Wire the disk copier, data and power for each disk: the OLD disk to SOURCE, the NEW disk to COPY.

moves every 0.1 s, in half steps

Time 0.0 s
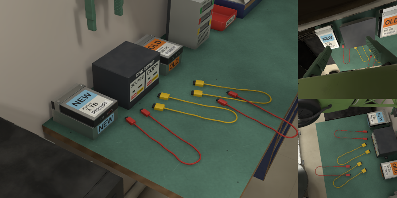C537 R474611480500600500554500584104e571506434

hold
B500505500
B500517500
B500531500
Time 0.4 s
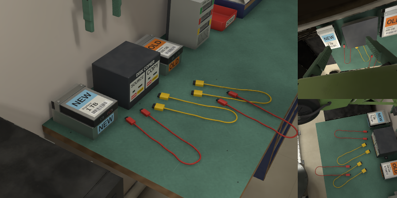C537 R471611477500600500554500584104e569506431

B500537500
B500533500
B500520500
hold
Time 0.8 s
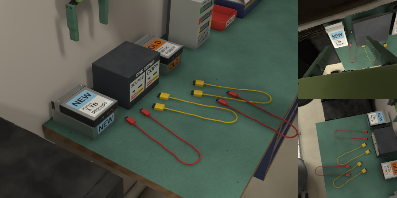C537 R465611466500600500554500584104e562506420

hold
hold
hold
hold
hold
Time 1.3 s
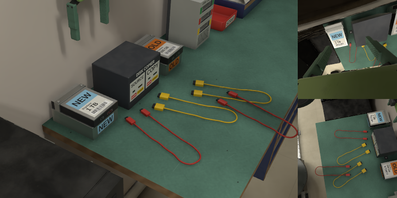C537 R465611467500600500554500584104e562506420

R500502500
R500512500e500512500
R500528500e500528500
R500542500e500540500
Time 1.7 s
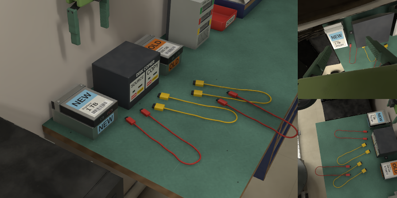C537 R465615467500600500554500584104e562509420

R500546500e499544501
R500544500e500544500
R500534500e501540499
R500516500
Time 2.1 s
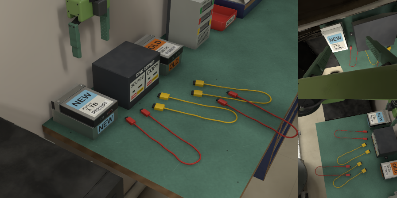C537 R465624467500600500554500584104e562518420

hold
R500500500
hold
hold
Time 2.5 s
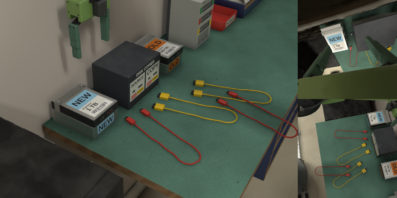C537 R465624467500600500554500584104e562519420

R524500488
R550500477
R574496464
R585500459
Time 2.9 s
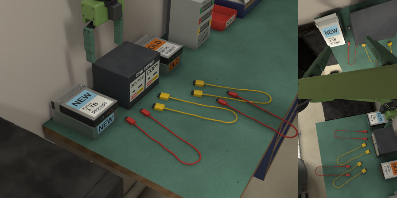C537 R477624461500600500554500584104e569511417

R594500453
R595498455
R595498455
R595498455
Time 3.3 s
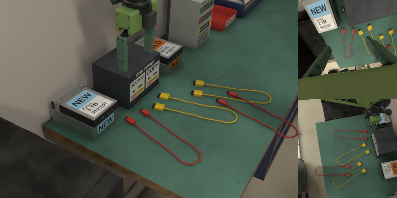C537 R495624453499600500554500584104e583499410

R594498453
R593500455
R594500456
R594500456
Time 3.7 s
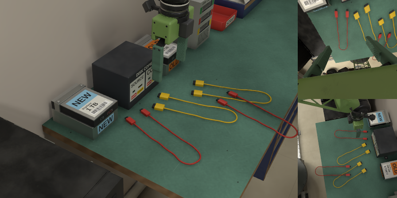C537 R518624442499600500554500584104e597489404

R593500455
R593500455
R593498455
R588498459
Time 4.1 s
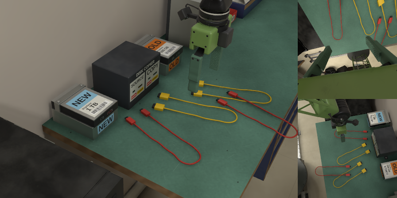C537 R538624432499600500554500584104e611481397

R568500467
R544500479
R520500489
R507500496
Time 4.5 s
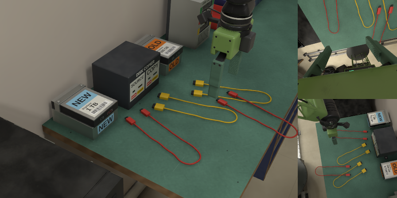C537 R546624428500600500554500584104e619477393

R500502500
hold
hold
hold
R488512520500498500460
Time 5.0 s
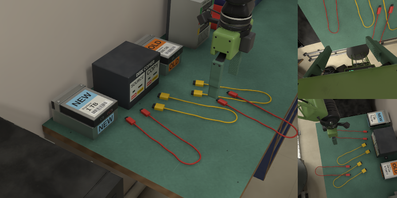C537 R546624428500600500554500584104e618477393

R474526542500494500460
R459542562500490500460
R455546571500488500460
R451550576500488500460
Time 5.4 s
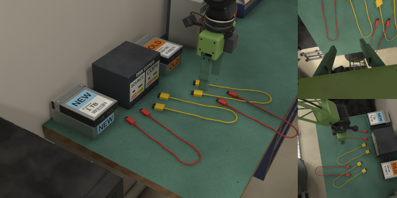C537 R539631440500600500548500588061e608483403

R452552577500488500472
R452550577501488501500
R451550578501488501500
R449550577501488501500
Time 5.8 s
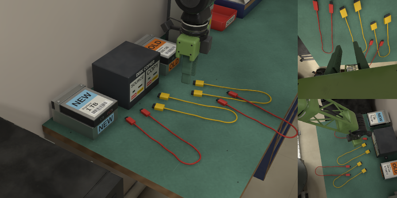C537 R528642456500600499540500592033e594494416

R451550576501488501500
R452548574501488501500
R455546571500490500500
R465536556500492500500
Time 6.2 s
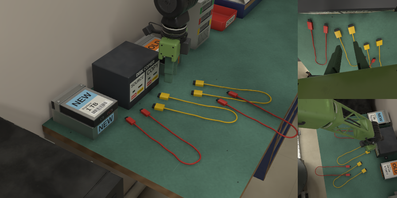C537 R518653472500600499532501595033e583505428

R475524538501494501500
R488508517
hold
R500500500
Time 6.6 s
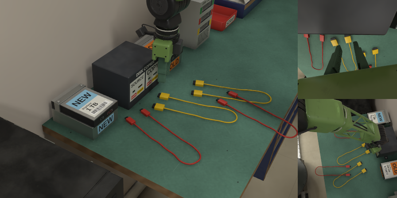C537 R515656478500600500530500596033e580509432

hold
hold
hold
R506526497
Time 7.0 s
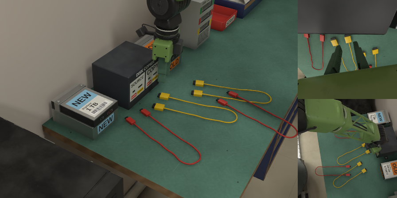C537 R515656478500600500530500596033e580509432

R511554497
R510570499
R507568499
R504554499
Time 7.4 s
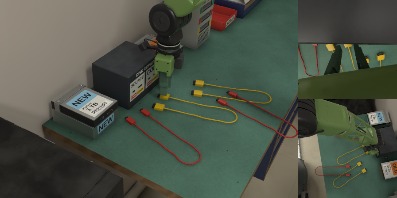C537 R516669477500600500530500596033e575515436

R501536499
R500516500
hold
hold
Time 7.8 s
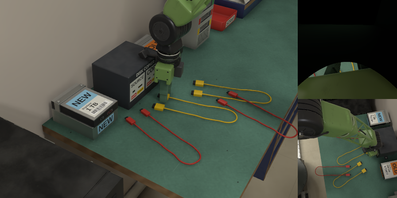C537 R517674477500600500530500596033e573518437

R500500500500502500467
hold
hold
hold
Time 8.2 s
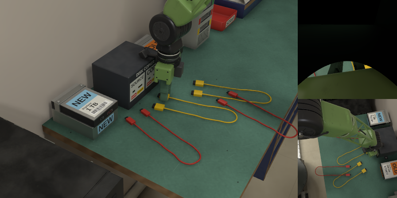C537 R517674477500600500530500595022e573518438

hold
hold
hold
hold
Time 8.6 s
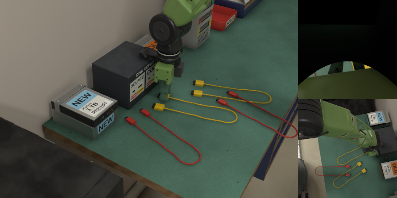C537 R517674477500600500530500595021e573518438

R500474500
R500448500
R500428500
R501430501
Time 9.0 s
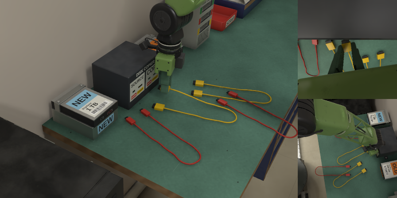C537 R517665477500600500530500595021e577513434

R506448506499508499500
R510472513500518500500
R510494519500528500500
R510500521500532500500
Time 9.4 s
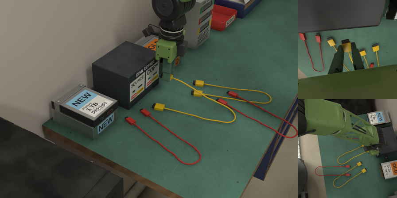C537 R518657479500600500542500591021e582509434

R501510524501526499500
R490516524501516499500
R481518521
R479520518500502500500
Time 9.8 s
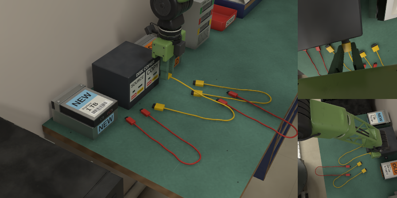C537 R517660484500600500554500584021e580512437

R484512510
hold
hold
hold
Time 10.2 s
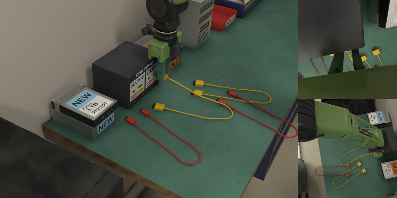C537 R515662486500600500554500584021e578514438

R494500503
R491500506
R490502507
R490500507
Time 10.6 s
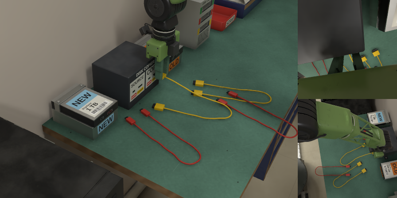C537 R513662486500600500554500584021e577515438

R486502508
R483502511
R480502514
R474502517
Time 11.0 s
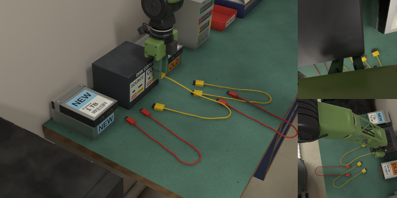C537 R513661487503600499554500584021e576516439

hold
R479502512503500506500
R490502507
R497502503
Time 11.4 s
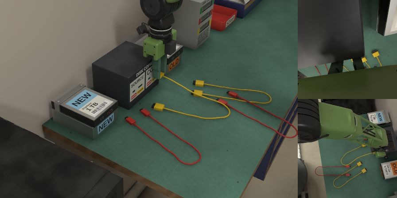C537 R512662488502600499554500584021e576517440

R499502501
R500502500
hold
hold
R501502499500500500510
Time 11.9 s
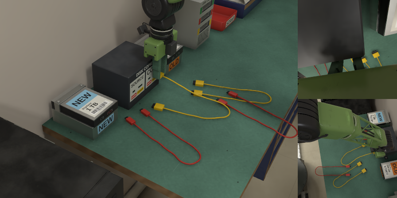C537 R512662488500600500554500584021e577516439

R501502499500500500506
hold
hold
R503490497
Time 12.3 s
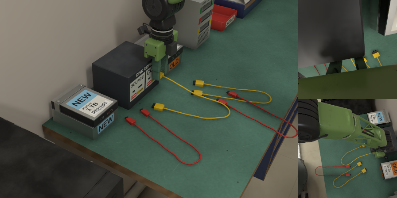C537 R512662487500600500554500584028e577516439

R511474492
R512468472500494500500
R504478443500486500500
R491492422500478500500
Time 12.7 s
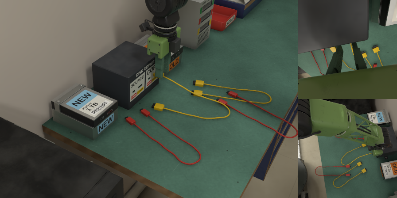C537 R513657481500600500550500587028e579511434

R486496416500476500500
R484498426500478500505
R489498446499484499500
R493500470499492499500
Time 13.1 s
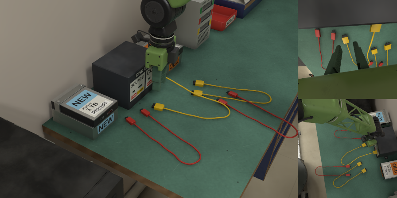C537 R511656466500600500535500594033e578508425

hold
R500500497
hold
hold
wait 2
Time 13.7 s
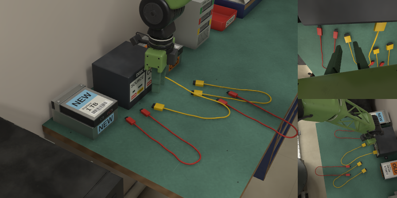C537 R510656464501600500535500594033e577508424

R504528499
R509554497500498500500
R509570497
R507566496
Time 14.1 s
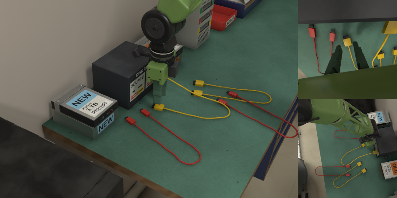C537 R512667464501600500534500594033e573512427

R504556499
R501536499
R500514500
hold
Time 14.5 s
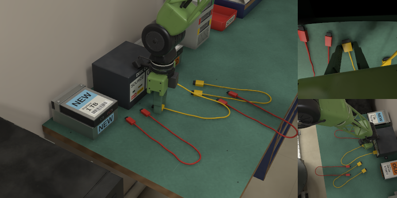C537 R512674464501600500534500594033e569517429

R500500500
R500500500501500501467
hold
hold
hold
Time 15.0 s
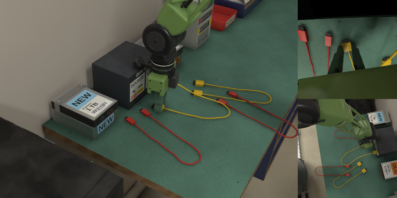C537 R512674464500600500534500594023e570516429

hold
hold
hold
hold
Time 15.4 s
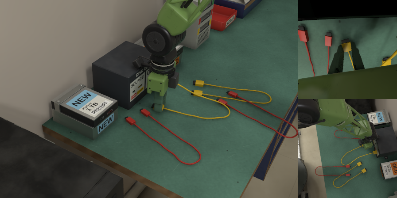C537 R512674464500600500534500594021e570516429

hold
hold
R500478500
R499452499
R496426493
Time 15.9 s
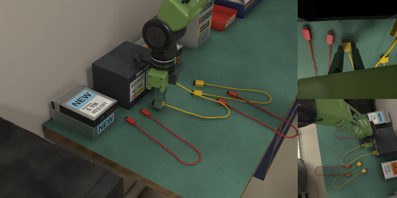C537 R512669464500600500534500594022e572513428

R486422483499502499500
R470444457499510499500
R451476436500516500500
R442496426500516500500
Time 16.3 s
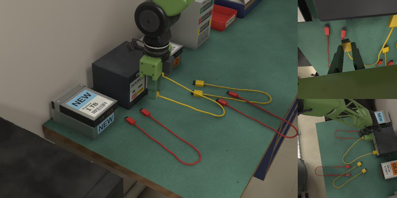C537 R507658457500600500538500592023e574508419

R442500423500516500500
R442502423499516501500
R443504427499516501500
R448508453500512500500
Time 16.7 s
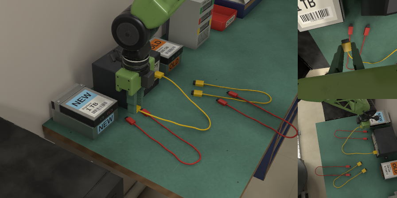C537 R493658439500600500550500586021e567510409

R452518479500508500500
R462520501
R473518509
R486510508
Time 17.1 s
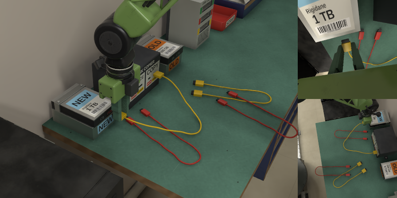C537 R485661437500600500553500584021e561515409

hold
hold
hold
R496500504
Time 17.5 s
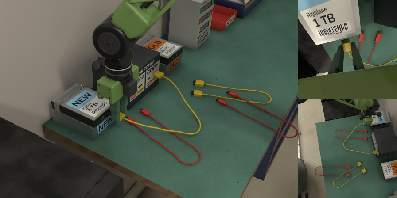C537 R484662438500600500553500585021e560516409

R490498507
R489500508
R490500507
R487502507
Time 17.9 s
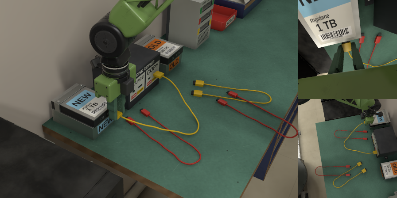C537 R483662439500600500553500585021e559517410

R484502510
R479502512
R476502515
hold
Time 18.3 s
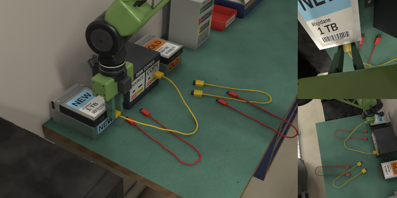C537 R481661440502600499554500584021e558519411

hold
R491502506
R496502501
R500502500
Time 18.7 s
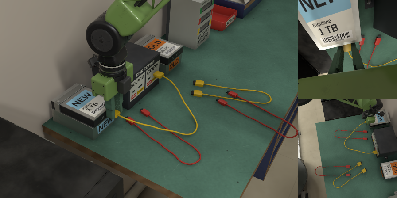C537 R481662440501600500554500584021e559518410

hold
R501502499
hold
hold
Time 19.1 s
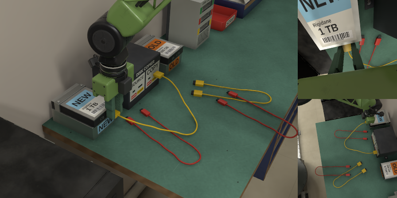C537 R481662440500600500554500584021e559518410

R501502499499500499510
R501502499499500499506
hold
hold
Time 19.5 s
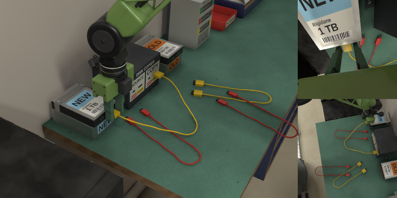C537 R481662439500600500554500584032e559518410

R504490499
R511476495
R518470499500504500500
R524480510500512500500
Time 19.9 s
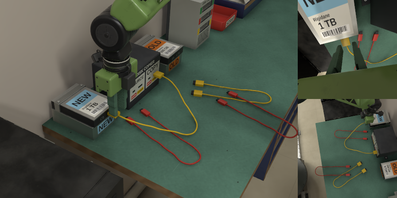C537 R484657439500600500555500583028e562515409

R527492524500522500500
R526496536500528500500
R521498538500526500500
R518500533500522500497
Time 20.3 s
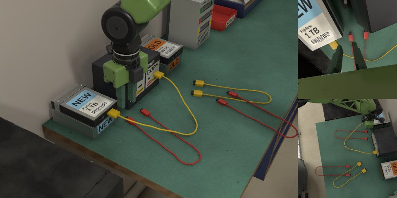C537 R489657447500600500570500571028e565513413

R512500521500516500500
R505500511
hold
hold
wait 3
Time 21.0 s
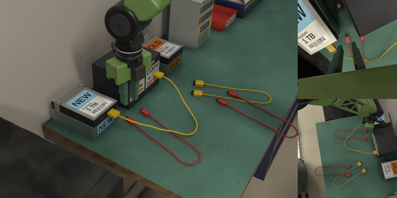C537 R490657449500600500573500568025e566513415

R504526493
R510552487
R507570490
R503570497
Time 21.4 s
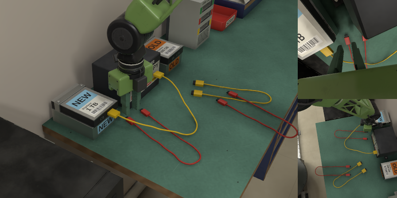C537 R492666447500600500573500568025e562517416

R500558500
R501536499
R501516499
hold
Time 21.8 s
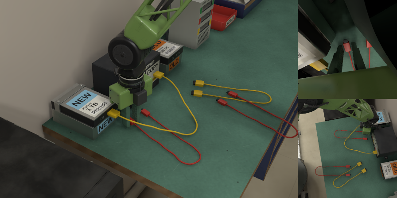C537 R492675447500600500573500568024e558521418

hold
R499500501500502500476
hold
R500500500500500500500
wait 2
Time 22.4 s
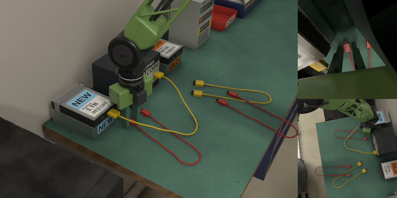C537 R492675447500600500574500567025e558521418

hold
hold
hold
hold
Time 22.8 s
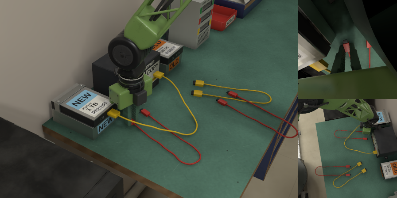C537 R492675447500600500574500567014e558521418

hold
hold
hold
R506478497
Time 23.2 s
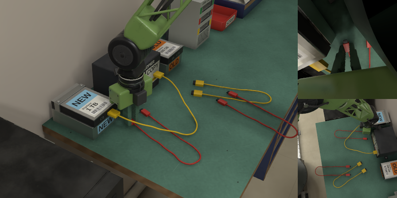C537 R492675447500600500574500567013e558521418

R510456493
R513432485
R510428479500498500500
R498442463500488500500
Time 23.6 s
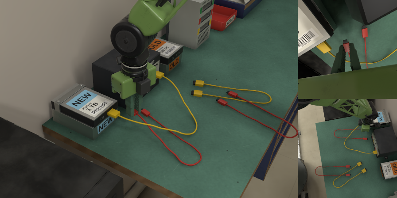C537 R494662444500600500573500568013e565513413

R481468449500478500500
R464492437499472499500
R459500434499472499500
R455512454500478500500
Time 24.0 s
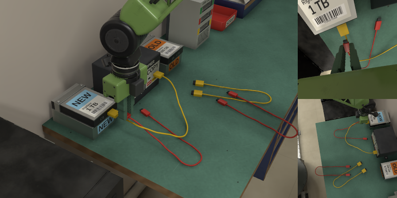C537 R489658433500600500561500579013e564512405

R458518480500486500500
R465518501500492500500
R474518508
R486510508
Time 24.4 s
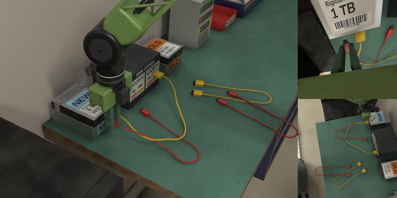C537 R480662430501600500553500584013e558517404

hold
hold
hold
R499500504
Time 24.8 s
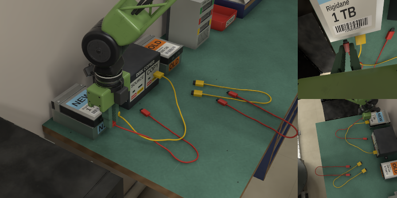C537 R480662430500600500554500584013e557517405

R496500507
R493500507
R493500504
R493500504
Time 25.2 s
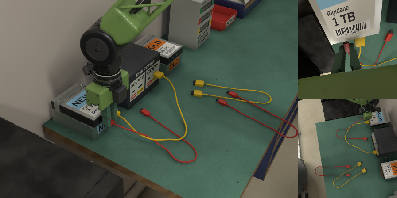C537 R479662432500600500554500584013e557518405

R491502506
R489502508
R484502510
R480502511
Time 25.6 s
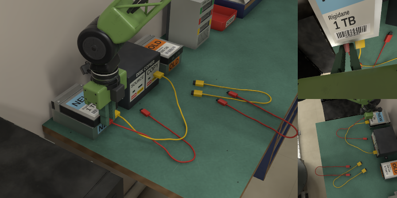C537 R477662432501600500554500584013e556519406

R480502511
R484502510
R484502510501500504500
R490502504
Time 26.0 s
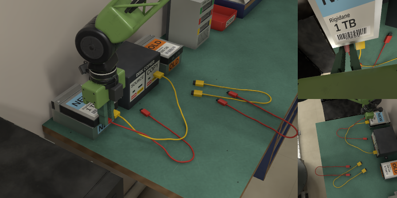C537 R477662433502600499554500584013e555520406

R496502501
R500502500
hold
R501502499
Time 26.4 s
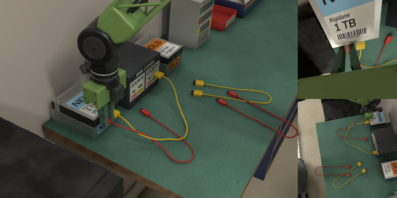C537 R477662433500600500554500584013e556519406

hold
hold
R493500504
R487500510
R484502510
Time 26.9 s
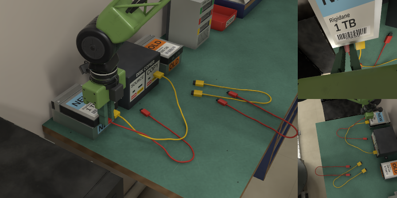C537 R477662433501600500554500584013e556520406

R486502508
R490502504
R496502501501500504510
R499502501500500503506
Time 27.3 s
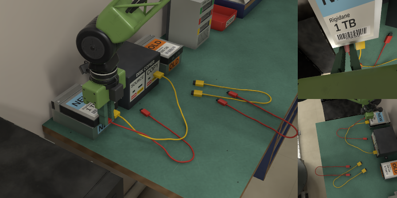C537 R477662433501600500554500584014e556519406

hold
R500500500
R501496499
R509482494
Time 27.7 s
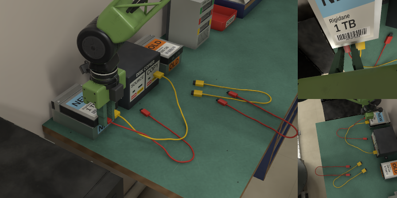C537 R477662433500600499554500584020e556519406

R520468495501502501500
R538472519501508501500
R554486550501516501500
R563496570503520503500
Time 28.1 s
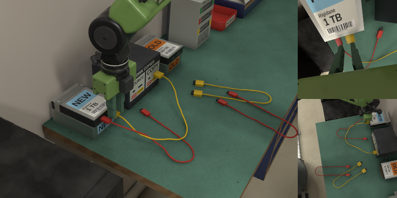C537 R484657437499600500559500581020e563513408

R563496573503520503505
R560498573503520503500
R557500570503520503500
R544500554503516503500
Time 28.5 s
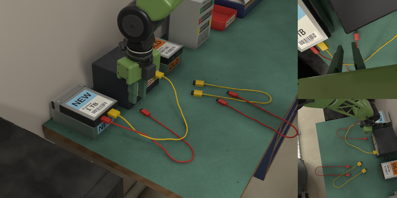C537 R497657453497600503570501571025e571510416

R529498536503510500500
R514500517
R504498504500502500500
hold
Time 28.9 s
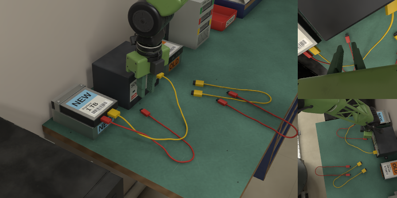C537 R501656458496600504574500568025e573509419

hold
R503528497
R506556494
R503572494
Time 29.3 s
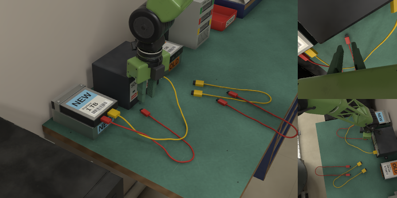C537 R502660457496600504574500567025e571511420

R501568496500498500500
R500554500
R500536500
R500516500
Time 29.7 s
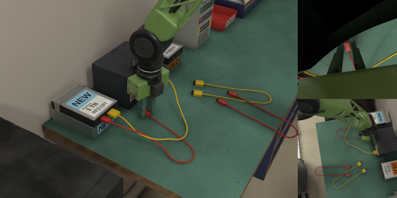C537 R502674457496600503573500568025e565517423

hold
hold
R500500500500500500476
hold
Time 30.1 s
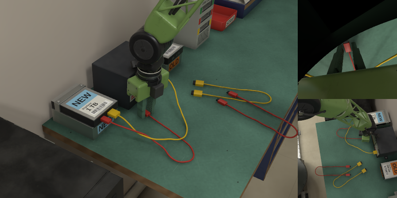C537 R502674457497600503573500568021e565518423

hold
hold
hold
hold
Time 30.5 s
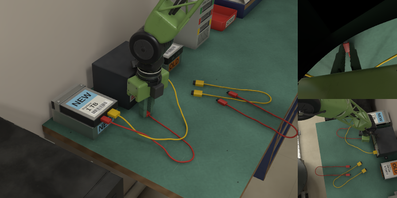C537 R502674457496600503573500568014e565518423

hold
hold
hold
hold
R501478499
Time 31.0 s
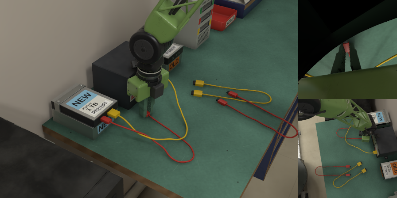C537 R502674457497600503573500568013e565518423

R503454500
R507430502
R513426510500498500500
R525444531500488500500
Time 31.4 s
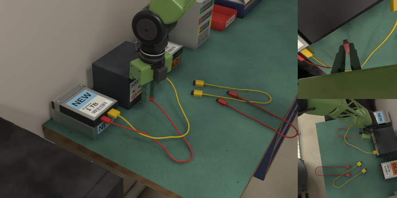C537 R504660458496600504572500569013e572510420

R537470553500478500500
R544492569499472499500
R546500570500472500500
R525512563501480499500
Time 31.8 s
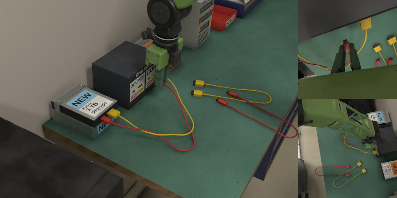C537 R513658472495600502557501582013e579508428

R502518548501488499500
R484520532501494499500
R480518520
R486510508
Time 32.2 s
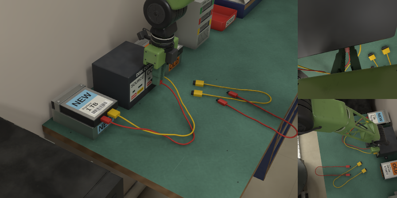C537 R510662478496600503554500584013e577513433

R496504501
hold
hold
R497500503
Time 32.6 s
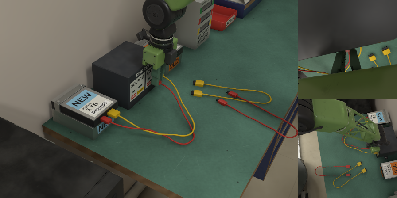C537 R510662479496600503554500584013e576513433

R496498507
R496500507
R496500504
R493500504
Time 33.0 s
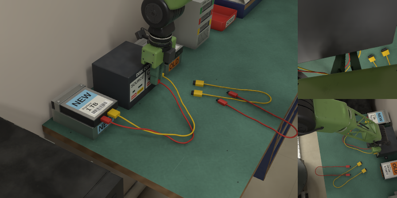C537 R509662480496600503554500584013e576514434

R490500504
R487502507
R484502510
R483502511
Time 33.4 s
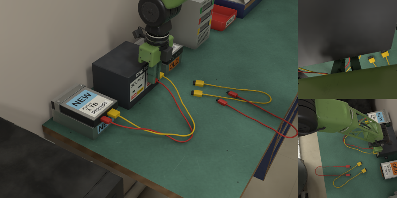C537 R507662481497600503554500584013e575515434

R483502511
R483502511501500504500
hold
R490502507
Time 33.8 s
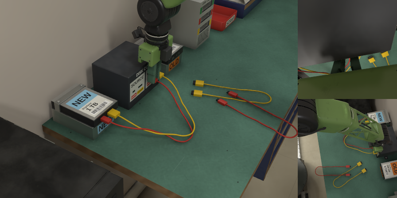C537 R507662481497600502554500584013e574515435

R496502501
R499502501
R500502500
hold
hold
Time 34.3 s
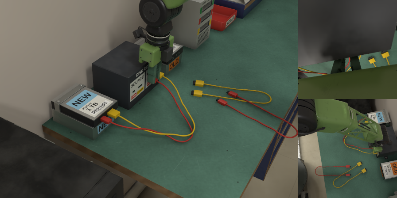C537 R507662481495600503554500584013e575514434

R501502499500500500510
R501502499500500500506
hold
hold
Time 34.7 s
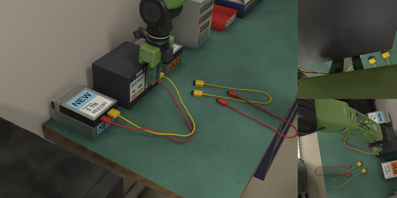C537 R507662481495600503554500584020e575514434

R506490497
R514472492
R537466501499494499500
R565478521500482497500
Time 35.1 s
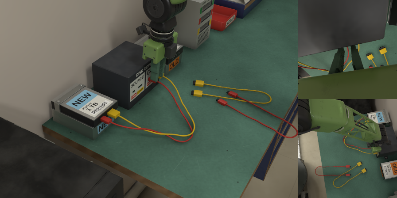C537 R511658480496600502553500585020e579511433

R586492539499474496500
R591496545499470496500
R591498548499470496513
R590500547499470496500
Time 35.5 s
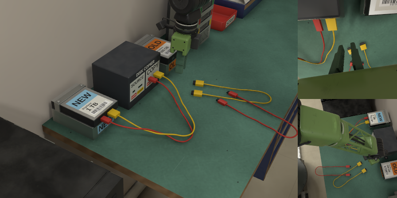C537 R530657489498600501534500594020e590507439

R579498541499474496500
R556498529499482496500
R532500516499490499500
R513500507
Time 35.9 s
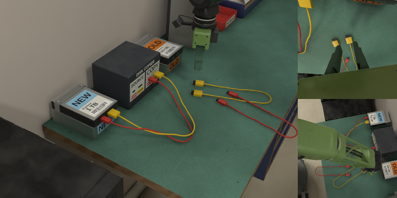C537 R543656496500600500519500598033e596505443

hold
hold
hold
R507528499
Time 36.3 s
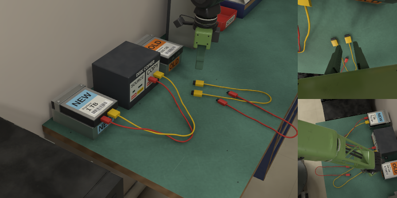C537 R543656496500600500519500598033e597505444

R511554497
R511570497
R509568497
R506556500
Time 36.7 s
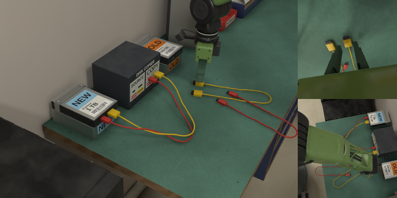C537 R545669496500600500519500598033e592511449

R501536501
R500514500
hold
hold
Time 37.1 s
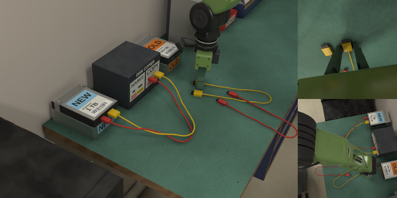C537 R546674496500600500519500598033e590514451

R500500500501500499467
hold
R499500499500500500500
hold
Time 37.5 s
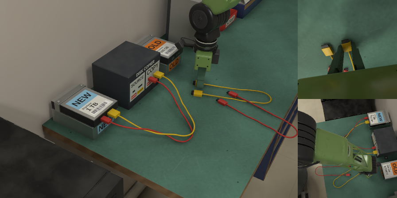C537 R545674496500600500519500598022e590514451

hold
hold
hold
hold
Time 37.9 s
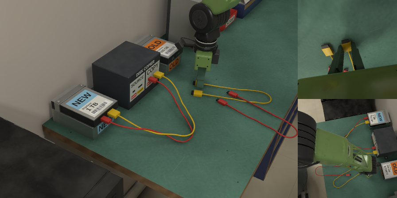C537 R545674496500600500519500598021e590514451

R500472500
R500442503
R497424508500502500500
R494432517500506500500
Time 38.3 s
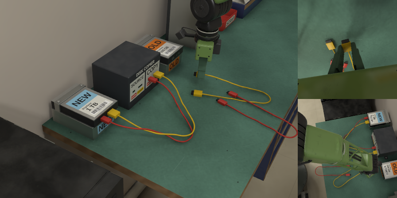C537 R545664496500600500520500598021e594508447

R490454530500518500500
R487476541500530500500
R482496553500536500500
R482500556500536500500
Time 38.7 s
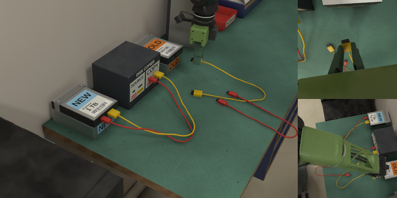C537 R542657505500600500538500592021e596508449

R475510555500530500500
R471516548500522500500
R470520535500512500500
R471520522
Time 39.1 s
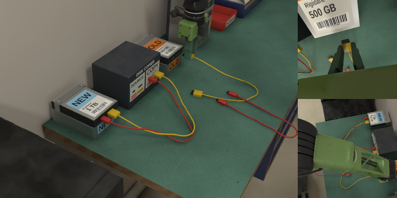C537 R537660515500600499553500585021e592515455

R480512511
R493504504
R500498500501500501500
hold
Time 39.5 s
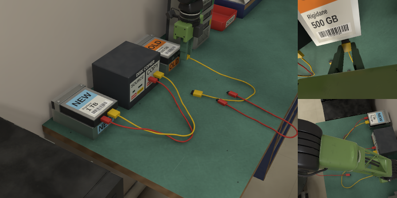C537 R534662516500600500554500584021e590517456

hold
R497500503
R491500506
R490500507
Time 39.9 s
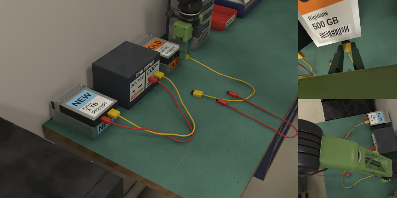C537 R533662517500600500554500584021e590518457

R490500507
R487502510
R483502511
R480502514
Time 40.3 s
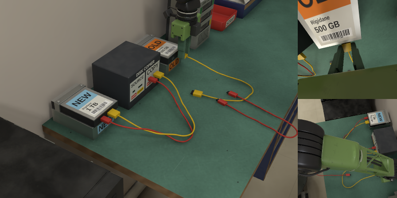C537 R532662518501600499554500584021e589519457

R476502515
hold
hold
R490502507
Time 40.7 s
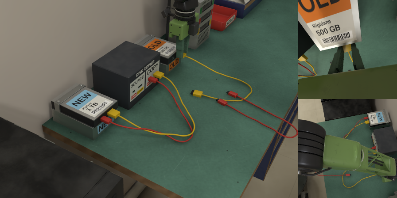C537 R531662518502600498554500584021e588520458

R497502503
R499502501
R500502500
hold
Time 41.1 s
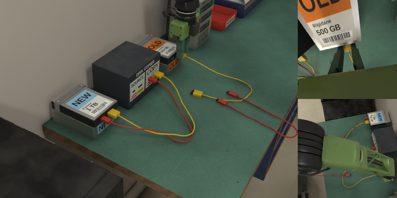C537 R531662518500600500554500584021e589519457

hold
R491502503
R486500508
R484500510
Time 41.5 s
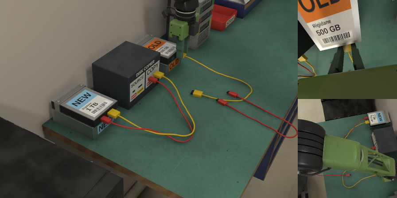C537 R531662518502600499554500584021e588519457

hold
R490502507
R497502503503500503510
R497502503503500503506
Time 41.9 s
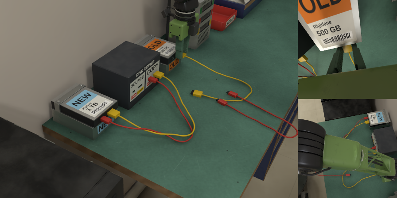C537 R531662518501600500554500584031e588519457

R500500500
hold
R501496499
R510482493
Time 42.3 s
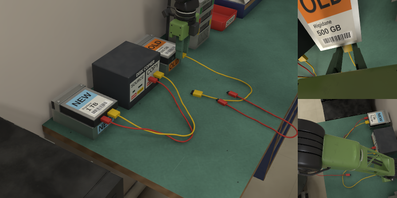C537 R531661518500600500554500584028e589519457

R523468483
R544472462500502500500
R560488441500506500500
R572498430500510500500
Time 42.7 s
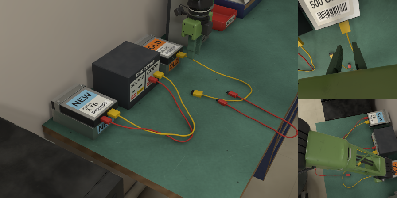C537 R540657511500600500556500583028e595511451

R573500426500510500497
R573500426499510499500
R572498428499510499500
R572500430499510499500
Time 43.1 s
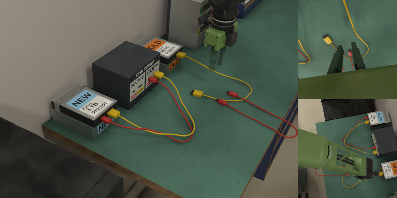C537 R557657493500600500563500578025e603501443

R567500432500508500500
R552500447500506500500
R534500464499504499500
R517500483
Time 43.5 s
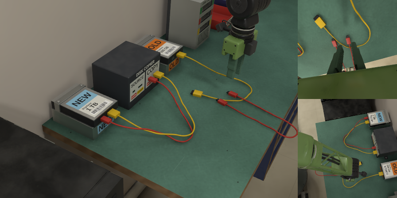C537 R568657483500600500566500575025e609496438

hold
hold
R499502501
hold
hold
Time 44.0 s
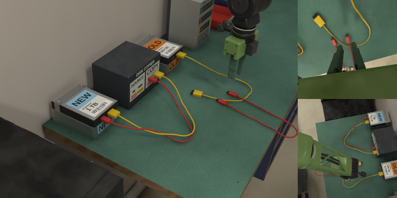C537 R568657483500600500566500575025e609495438

R507526496
R513552490
R510570493
R504568496
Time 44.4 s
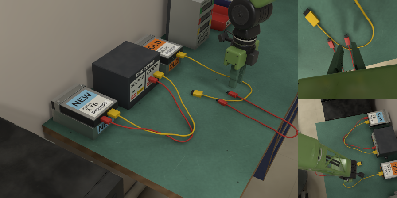C537 R570666481500600500566500575025e605500442

R500556500
R500536500
R500516500
hold
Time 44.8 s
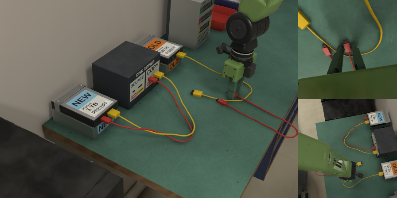C537 R570674481500600500566500575025e600505448

hold
R500500500500500500475
hold
hold
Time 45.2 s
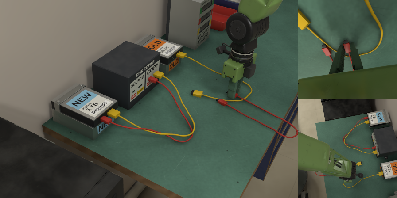C537 R570675481500600500566500575015e600505448

hold
hold
hold
hold
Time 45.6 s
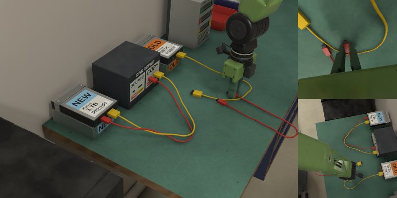C537 R570675481500600500566500575013e600505448

hold
hold
hold
R500474500
R499444501
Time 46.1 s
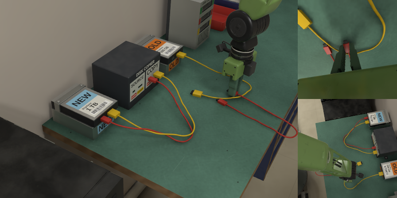C537 R569671482500600500566500575013e601504446

R489422508
R471422519500498500500
R446448536500494500500
R424480551500490500500
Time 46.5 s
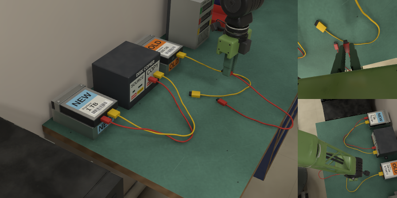C537 R561657487500600500563500577013e606497439

R413502562500488500500
R413502562501488501500
R413502562500488503500
R414506558500490503500
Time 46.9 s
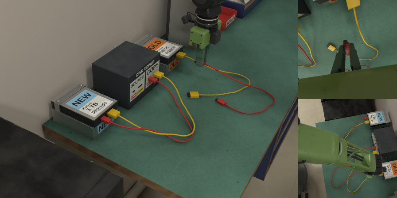C537 R542658500500600499556500583013e597506446

R427510548501492501500
R443514539
R459520529
R470518521
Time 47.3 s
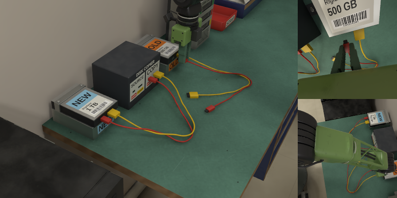C537 R531661508500600500554500584013e589514451

R483512511
hold
hold
hold
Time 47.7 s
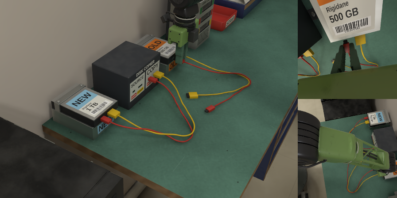C537 R530662509500600500554500584013e587516452

R497500503
R494498506
R494500506
R496500504
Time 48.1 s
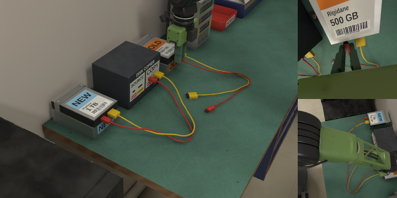C537 R529662510500600500554500584013e587517452

R493500504
R491500506
R490500507
R484500510
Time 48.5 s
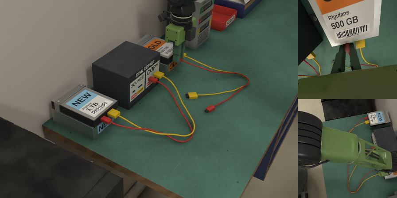C537 R527662511500600500554500584013e586518453

R481500512
R481500512
hold
R484500510
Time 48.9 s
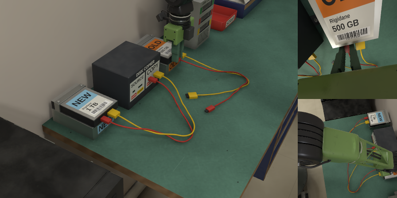C537 R527662511501600499554500584013e585519454

R491500506
R497500500
R500500500
R501500499
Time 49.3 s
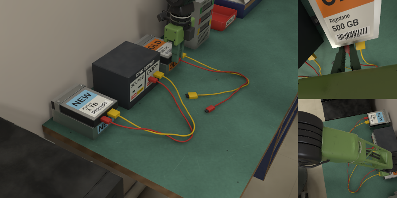C537 R527662511500600500554500584013e586518453

hold
hold
R500500497500498500510
R501500499500498500506
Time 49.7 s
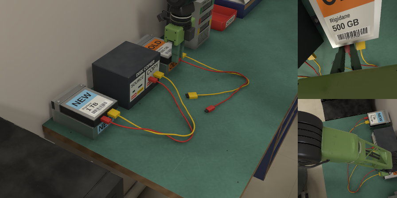C537 R527662511499600501554500584015e586518453

hold
hold
R504490496
R511474492
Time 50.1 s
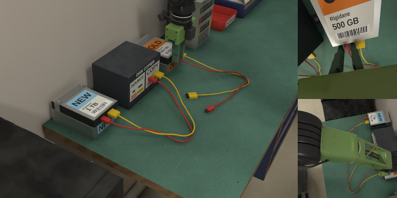C537 R527661511499600501554500584020e587517453

R519470476500496500500
R520480455500486500500
R519490437499476499500
R518494427499470499500
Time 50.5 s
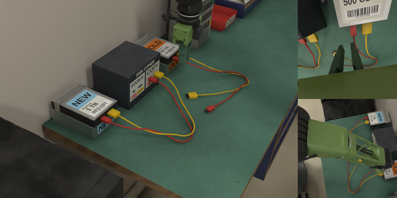C537 R532656500500600500543500590020e590511446

R517498425500470500513
R515498427500470500500
R514498437499474499500
R509500452499480499500
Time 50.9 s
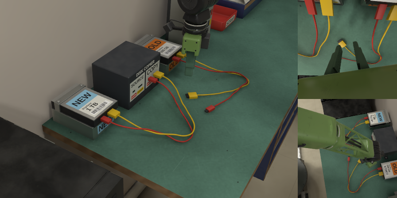C537 R535656486500600500523500597033e591505438

R507500473499488499500
R503500489
hold
R500500500500500500500
hold
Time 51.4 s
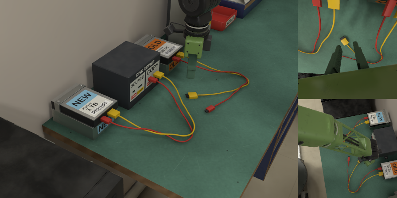C537 R535656483500600500519500598033e592504436

R503506497500492500500
R506518492500480500500
R507528487500472500500
R509530486500468500500
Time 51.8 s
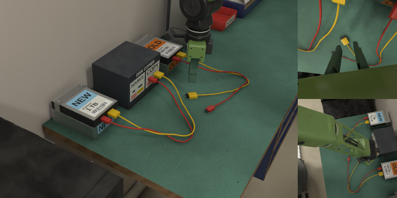C537 R536659482500600500510500600033e591505437

R509530489500468500500
R507530490500470500500
R506536492500478500500
R503542494
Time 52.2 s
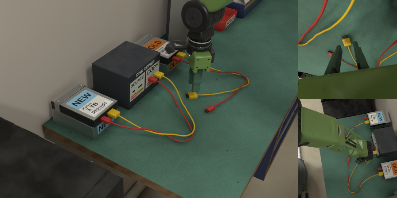C537 R538667480500600500486500599033e588507438

R503542497
R501534499
R500520500
hold
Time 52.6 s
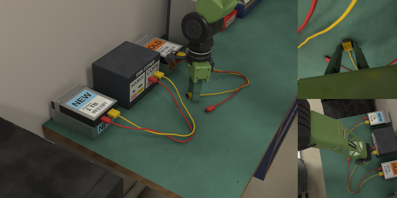C537 R538674479500600500485500599033e584511441

R500502500
R501498499500500500467
R500500500
hold
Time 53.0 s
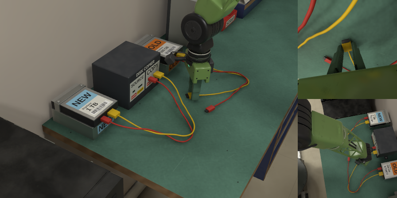C537 R538674479500600500485500599023e584511441

hold
hold
hold
hold
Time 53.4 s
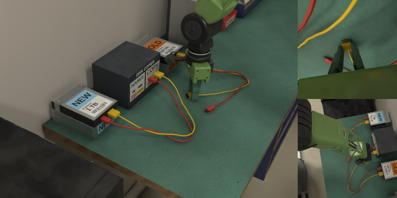C537 R538674479500600500485500599021e584512441

hold
R500474500
R500446500
R494428497
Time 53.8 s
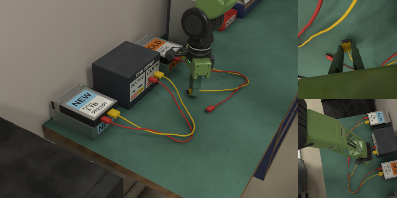C537 R538668479500600500485500599021e587508439

R486432494500502500500
R478450488500514500500
R471470484500526500500
R459492481500532500500
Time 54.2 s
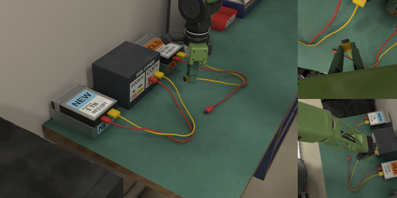C537 R534657477500600500495500600021e590503433

R454498478500534500500
R449502477499536501500
R451502475499536501500
R451500475500536500500
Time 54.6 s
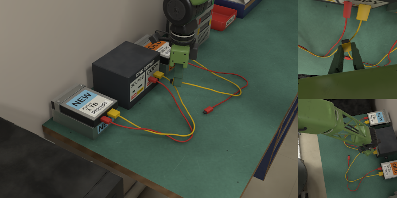C537 R523657472500600500521500598021e584505429

R451500475500534500500
R449502477501534501500
R451504478500534503500
R451510487499528501500
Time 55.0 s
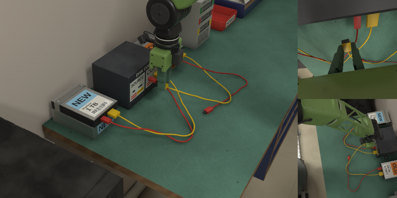C537 R513658467499600500546500589021e578508426

R452514499500520500500
R462518509
R472518514
R484512510
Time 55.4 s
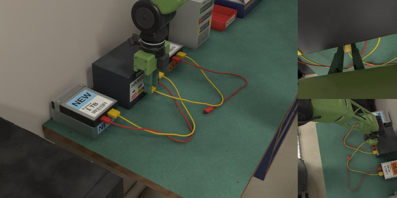C537 R504661468500600500554500584021e572513427

R494504503
hold
hold
hold
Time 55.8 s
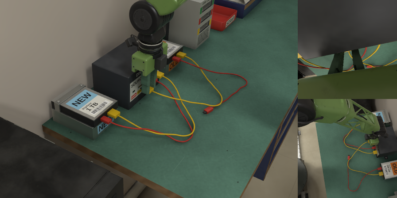C537 R504662468499600500553500585021e572514428

hold
R496500504
R491500506
R490500507
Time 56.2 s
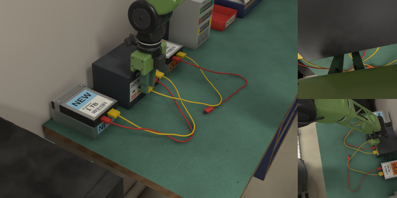C537 R503662469499600500553500585021e571514428

R490500507
R487502510
R483500511
R479502512
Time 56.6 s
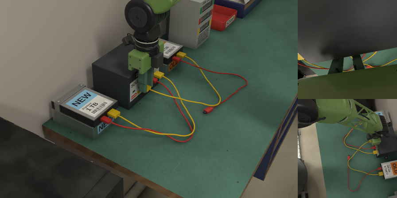C537 R502661470501600499553500585021e570516429

R476502515
R476502515
R483502511
R490502507
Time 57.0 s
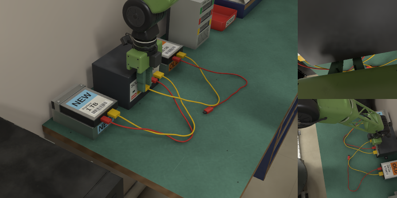C537 R501661470502600499554500584021e569516429

R496502501
R500502500
hold
hold
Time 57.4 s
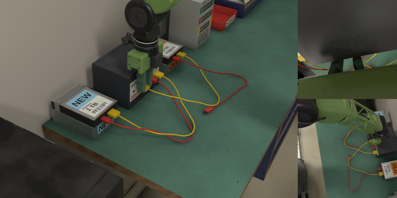C537 R501662470499600500554500584021e570515429

R501500499500500500510
R501500499500500500506
hold
hold
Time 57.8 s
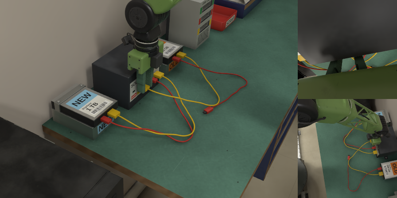C537 R501662470499600500554500584028e570515429

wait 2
R506492497
R514474492
R524468488500494500500
R533478488500482500500
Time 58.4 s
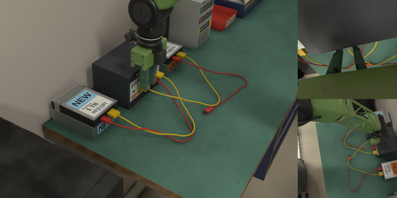C537 R504657469499600501552500585028e574512427

R538492491499470499500
R543498492499464499500
R541500494500464500497
R540500492500464500500
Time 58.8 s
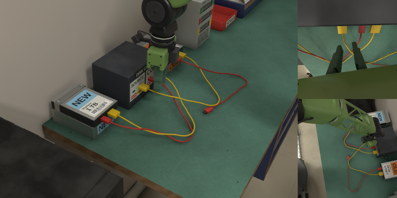C537 R512656467499600500530500595025e579507426

R540502492500464500500
R541500494500464500500
R541498494500464500500
R540500492501464499500
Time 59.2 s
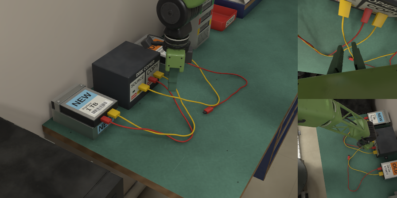C537 R521656465499600500503500600025e584504425

R540502492501464499500
R543500492499464499500
R541498494499464499500
R541500494500464500500
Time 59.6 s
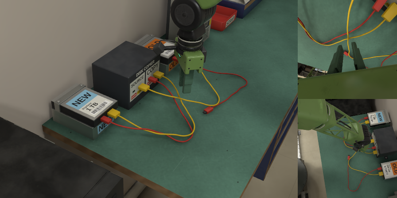C537 R530656464500600500476500597025e588501425

R540500492500464500500
R541500494500464500500
R540500492500464500500
R540500492500464500500
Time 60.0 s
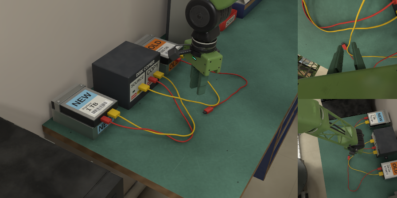C537 R538657462499600500453500589025e593498424

R540502492500466497500
R537500495501470499500
R527500496500478500500
hold
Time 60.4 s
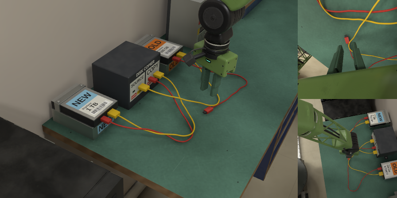C537 R546657461500600500433500574025e596496424

hold
R499498499500500500500
hold
R500500500
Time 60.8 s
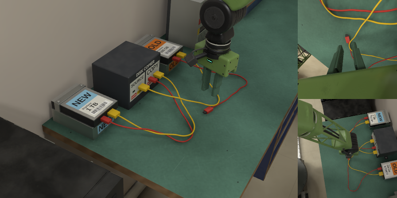C537 R546656461500600500432500573025e596495424

R500502500500500500483
hold
hold
hold
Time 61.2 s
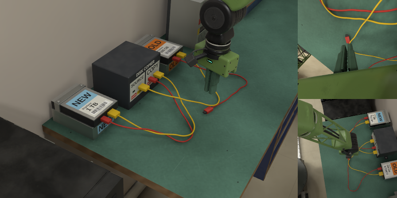C537 R546657461500600500432500573005e596496424

R507508499
R521524493500502500500
R524544493
R516564496
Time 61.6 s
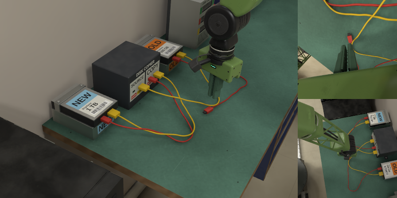C537 R550662460499600500432500574005e595497426

R503566500
R497548503
R494524508
R488508514
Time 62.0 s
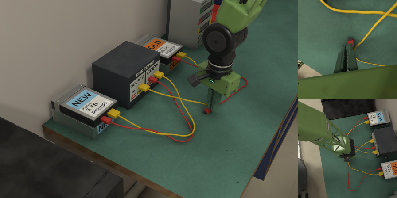C537 R550672460500600500432500574005e588504431

R490502513500500500520
R494500506
hold
hold
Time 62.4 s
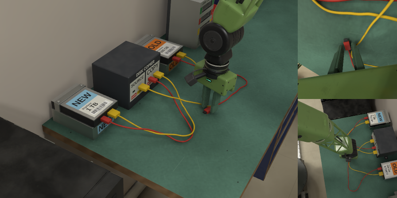C537 R548672462500600500432500574022e588504432

hold
hold
R500504500
R500512500
R500514500500500500475
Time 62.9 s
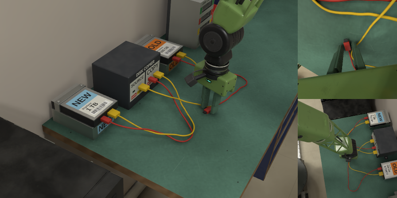C537 R548673462500600500432500574025e587505433

R500508500
hold
hold
hold
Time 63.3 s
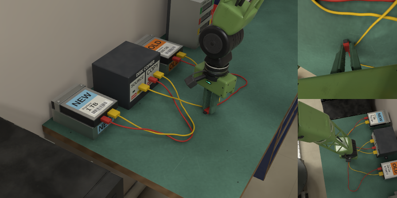C537 R548674462500600500432500574014e586505433

hold
hold
hold
R500474500
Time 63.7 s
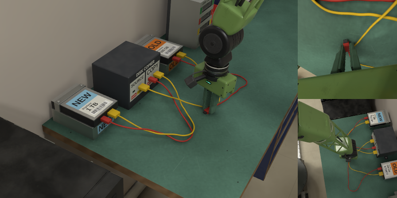C537 R548674462500600500432500574013e586506433

R499446501
R494426500
R486430500500502500500
R480450497499514499500
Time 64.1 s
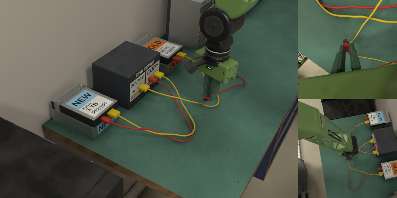C537 R547663462500600500433500574013e594498427

R475472497500528500500
R466492497500534500500
R462494495500536500500
R458500497500536500500
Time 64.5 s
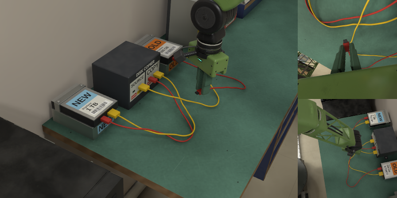C537 R540657461500600500452500588013e593498424

R459502495500536500500
R459502495500538500500
R458502497500538500500
R456500498500536500500
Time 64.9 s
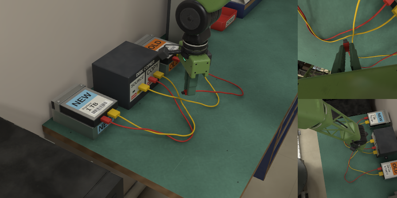C537 R531657460500600500478500598013e588500423

R456500495500536500500
R456502495501536501500
R458502497500536503500
R459500495499536501500
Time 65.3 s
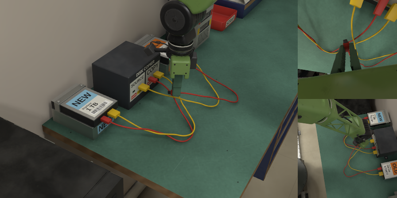C537 R522657459500600500505500600013e583503422

R458500494500536500500
R456500495500536500500
R458502497500538500500
R458502497500538500500
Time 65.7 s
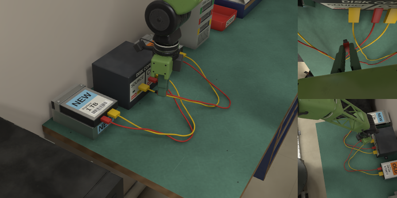C537 R513658458500600500533500595013e578506421

R456502498500536500500
R458506502500528500500
R457514508500520500500
R463518514501512501500
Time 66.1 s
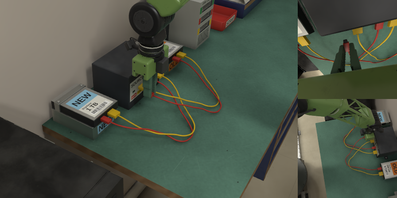C537 R503659459500600500552500585013e572511422

R471520517
R483512511
hold
hold
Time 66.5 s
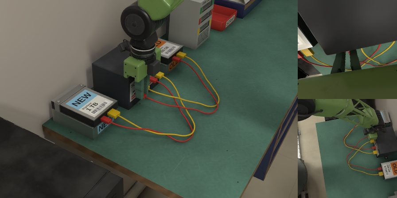C537 R499662461500600500554500584013e569514423

hold
R499500504
R496500507
R496500507
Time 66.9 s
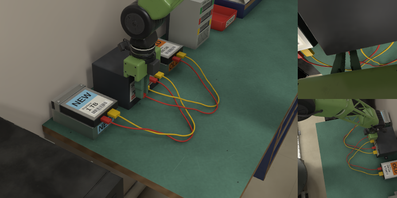C537 R499662462500600500554500584013e569514424

R496500504
R493500504
R491502506
R490500507
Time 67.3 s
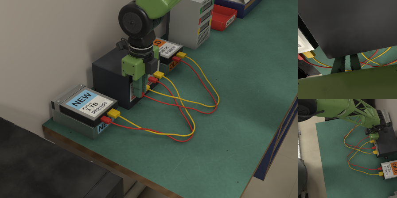C537 R497661463500600500554500584013e568515424

R484500510
R481500512
R481500512
hold
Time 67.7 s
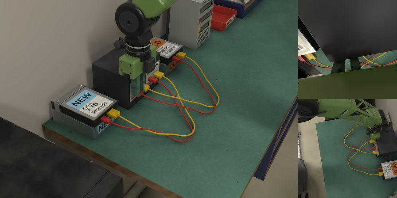C537 R496661463501600499554500584013e567517425

R484502510
R491502506501500504500
R497502500
R500502500
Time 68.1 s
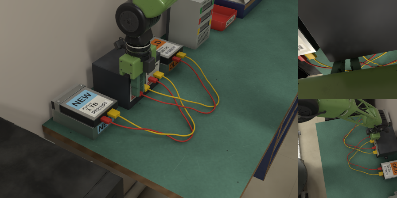C537 R496661463500600499554500584013e567516425

R501500499
hold
hold
R501500499500500500510
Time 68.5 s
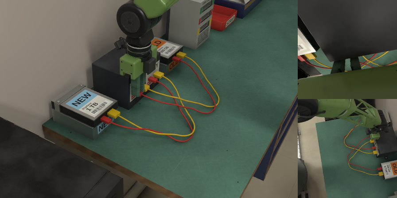C537 R496661463500600500554500584014e568516425

R501500499500500500506
hold
hold
R506492497
R514476492
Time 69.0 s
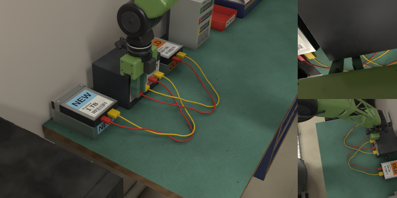C537 R497661463500600500554500584020e568515424

R533456491
R551446495
R565438501
R572436502
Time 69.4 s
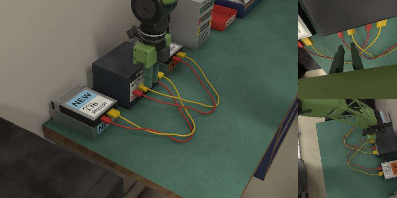C537 R507650462499600500554500584020e579506421

R573434504499500499540
R573434507499500499540
R572434505499500499540
R572432505501500499540
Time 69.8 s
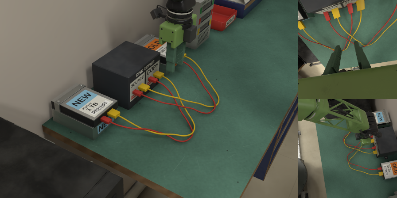C537 R522636463499600500554501584044e594494418

R572434505501500499540
R568438504500500500540
R558448505499500499532
R542462503
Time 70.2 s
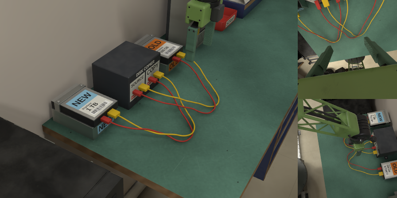C537 R537622464499600500554500584101e609485413

R524480502
hold
R500498500
hold
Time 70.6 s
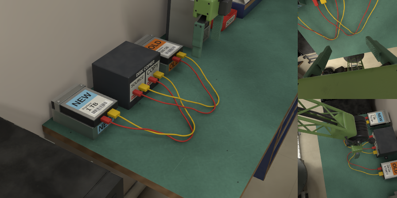C537 R540620464500600500554500584104e613484412

R500500500
hold
hold
hold
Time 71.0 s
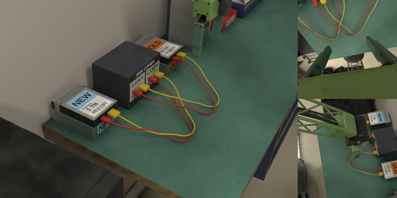C537 R540620464500600500554500584104e612484412

hold
hold
hold
hold
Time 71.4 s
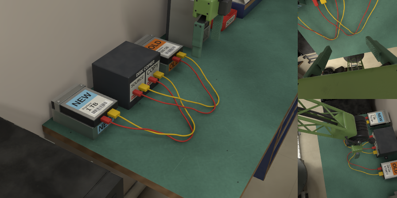C537 R540620464500600500554500584104e612484412

hold
hold
hold
hold
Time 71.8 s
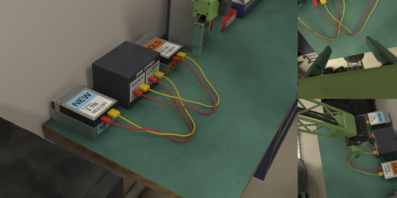C537 R540620464500600500554500584104e612484412

done
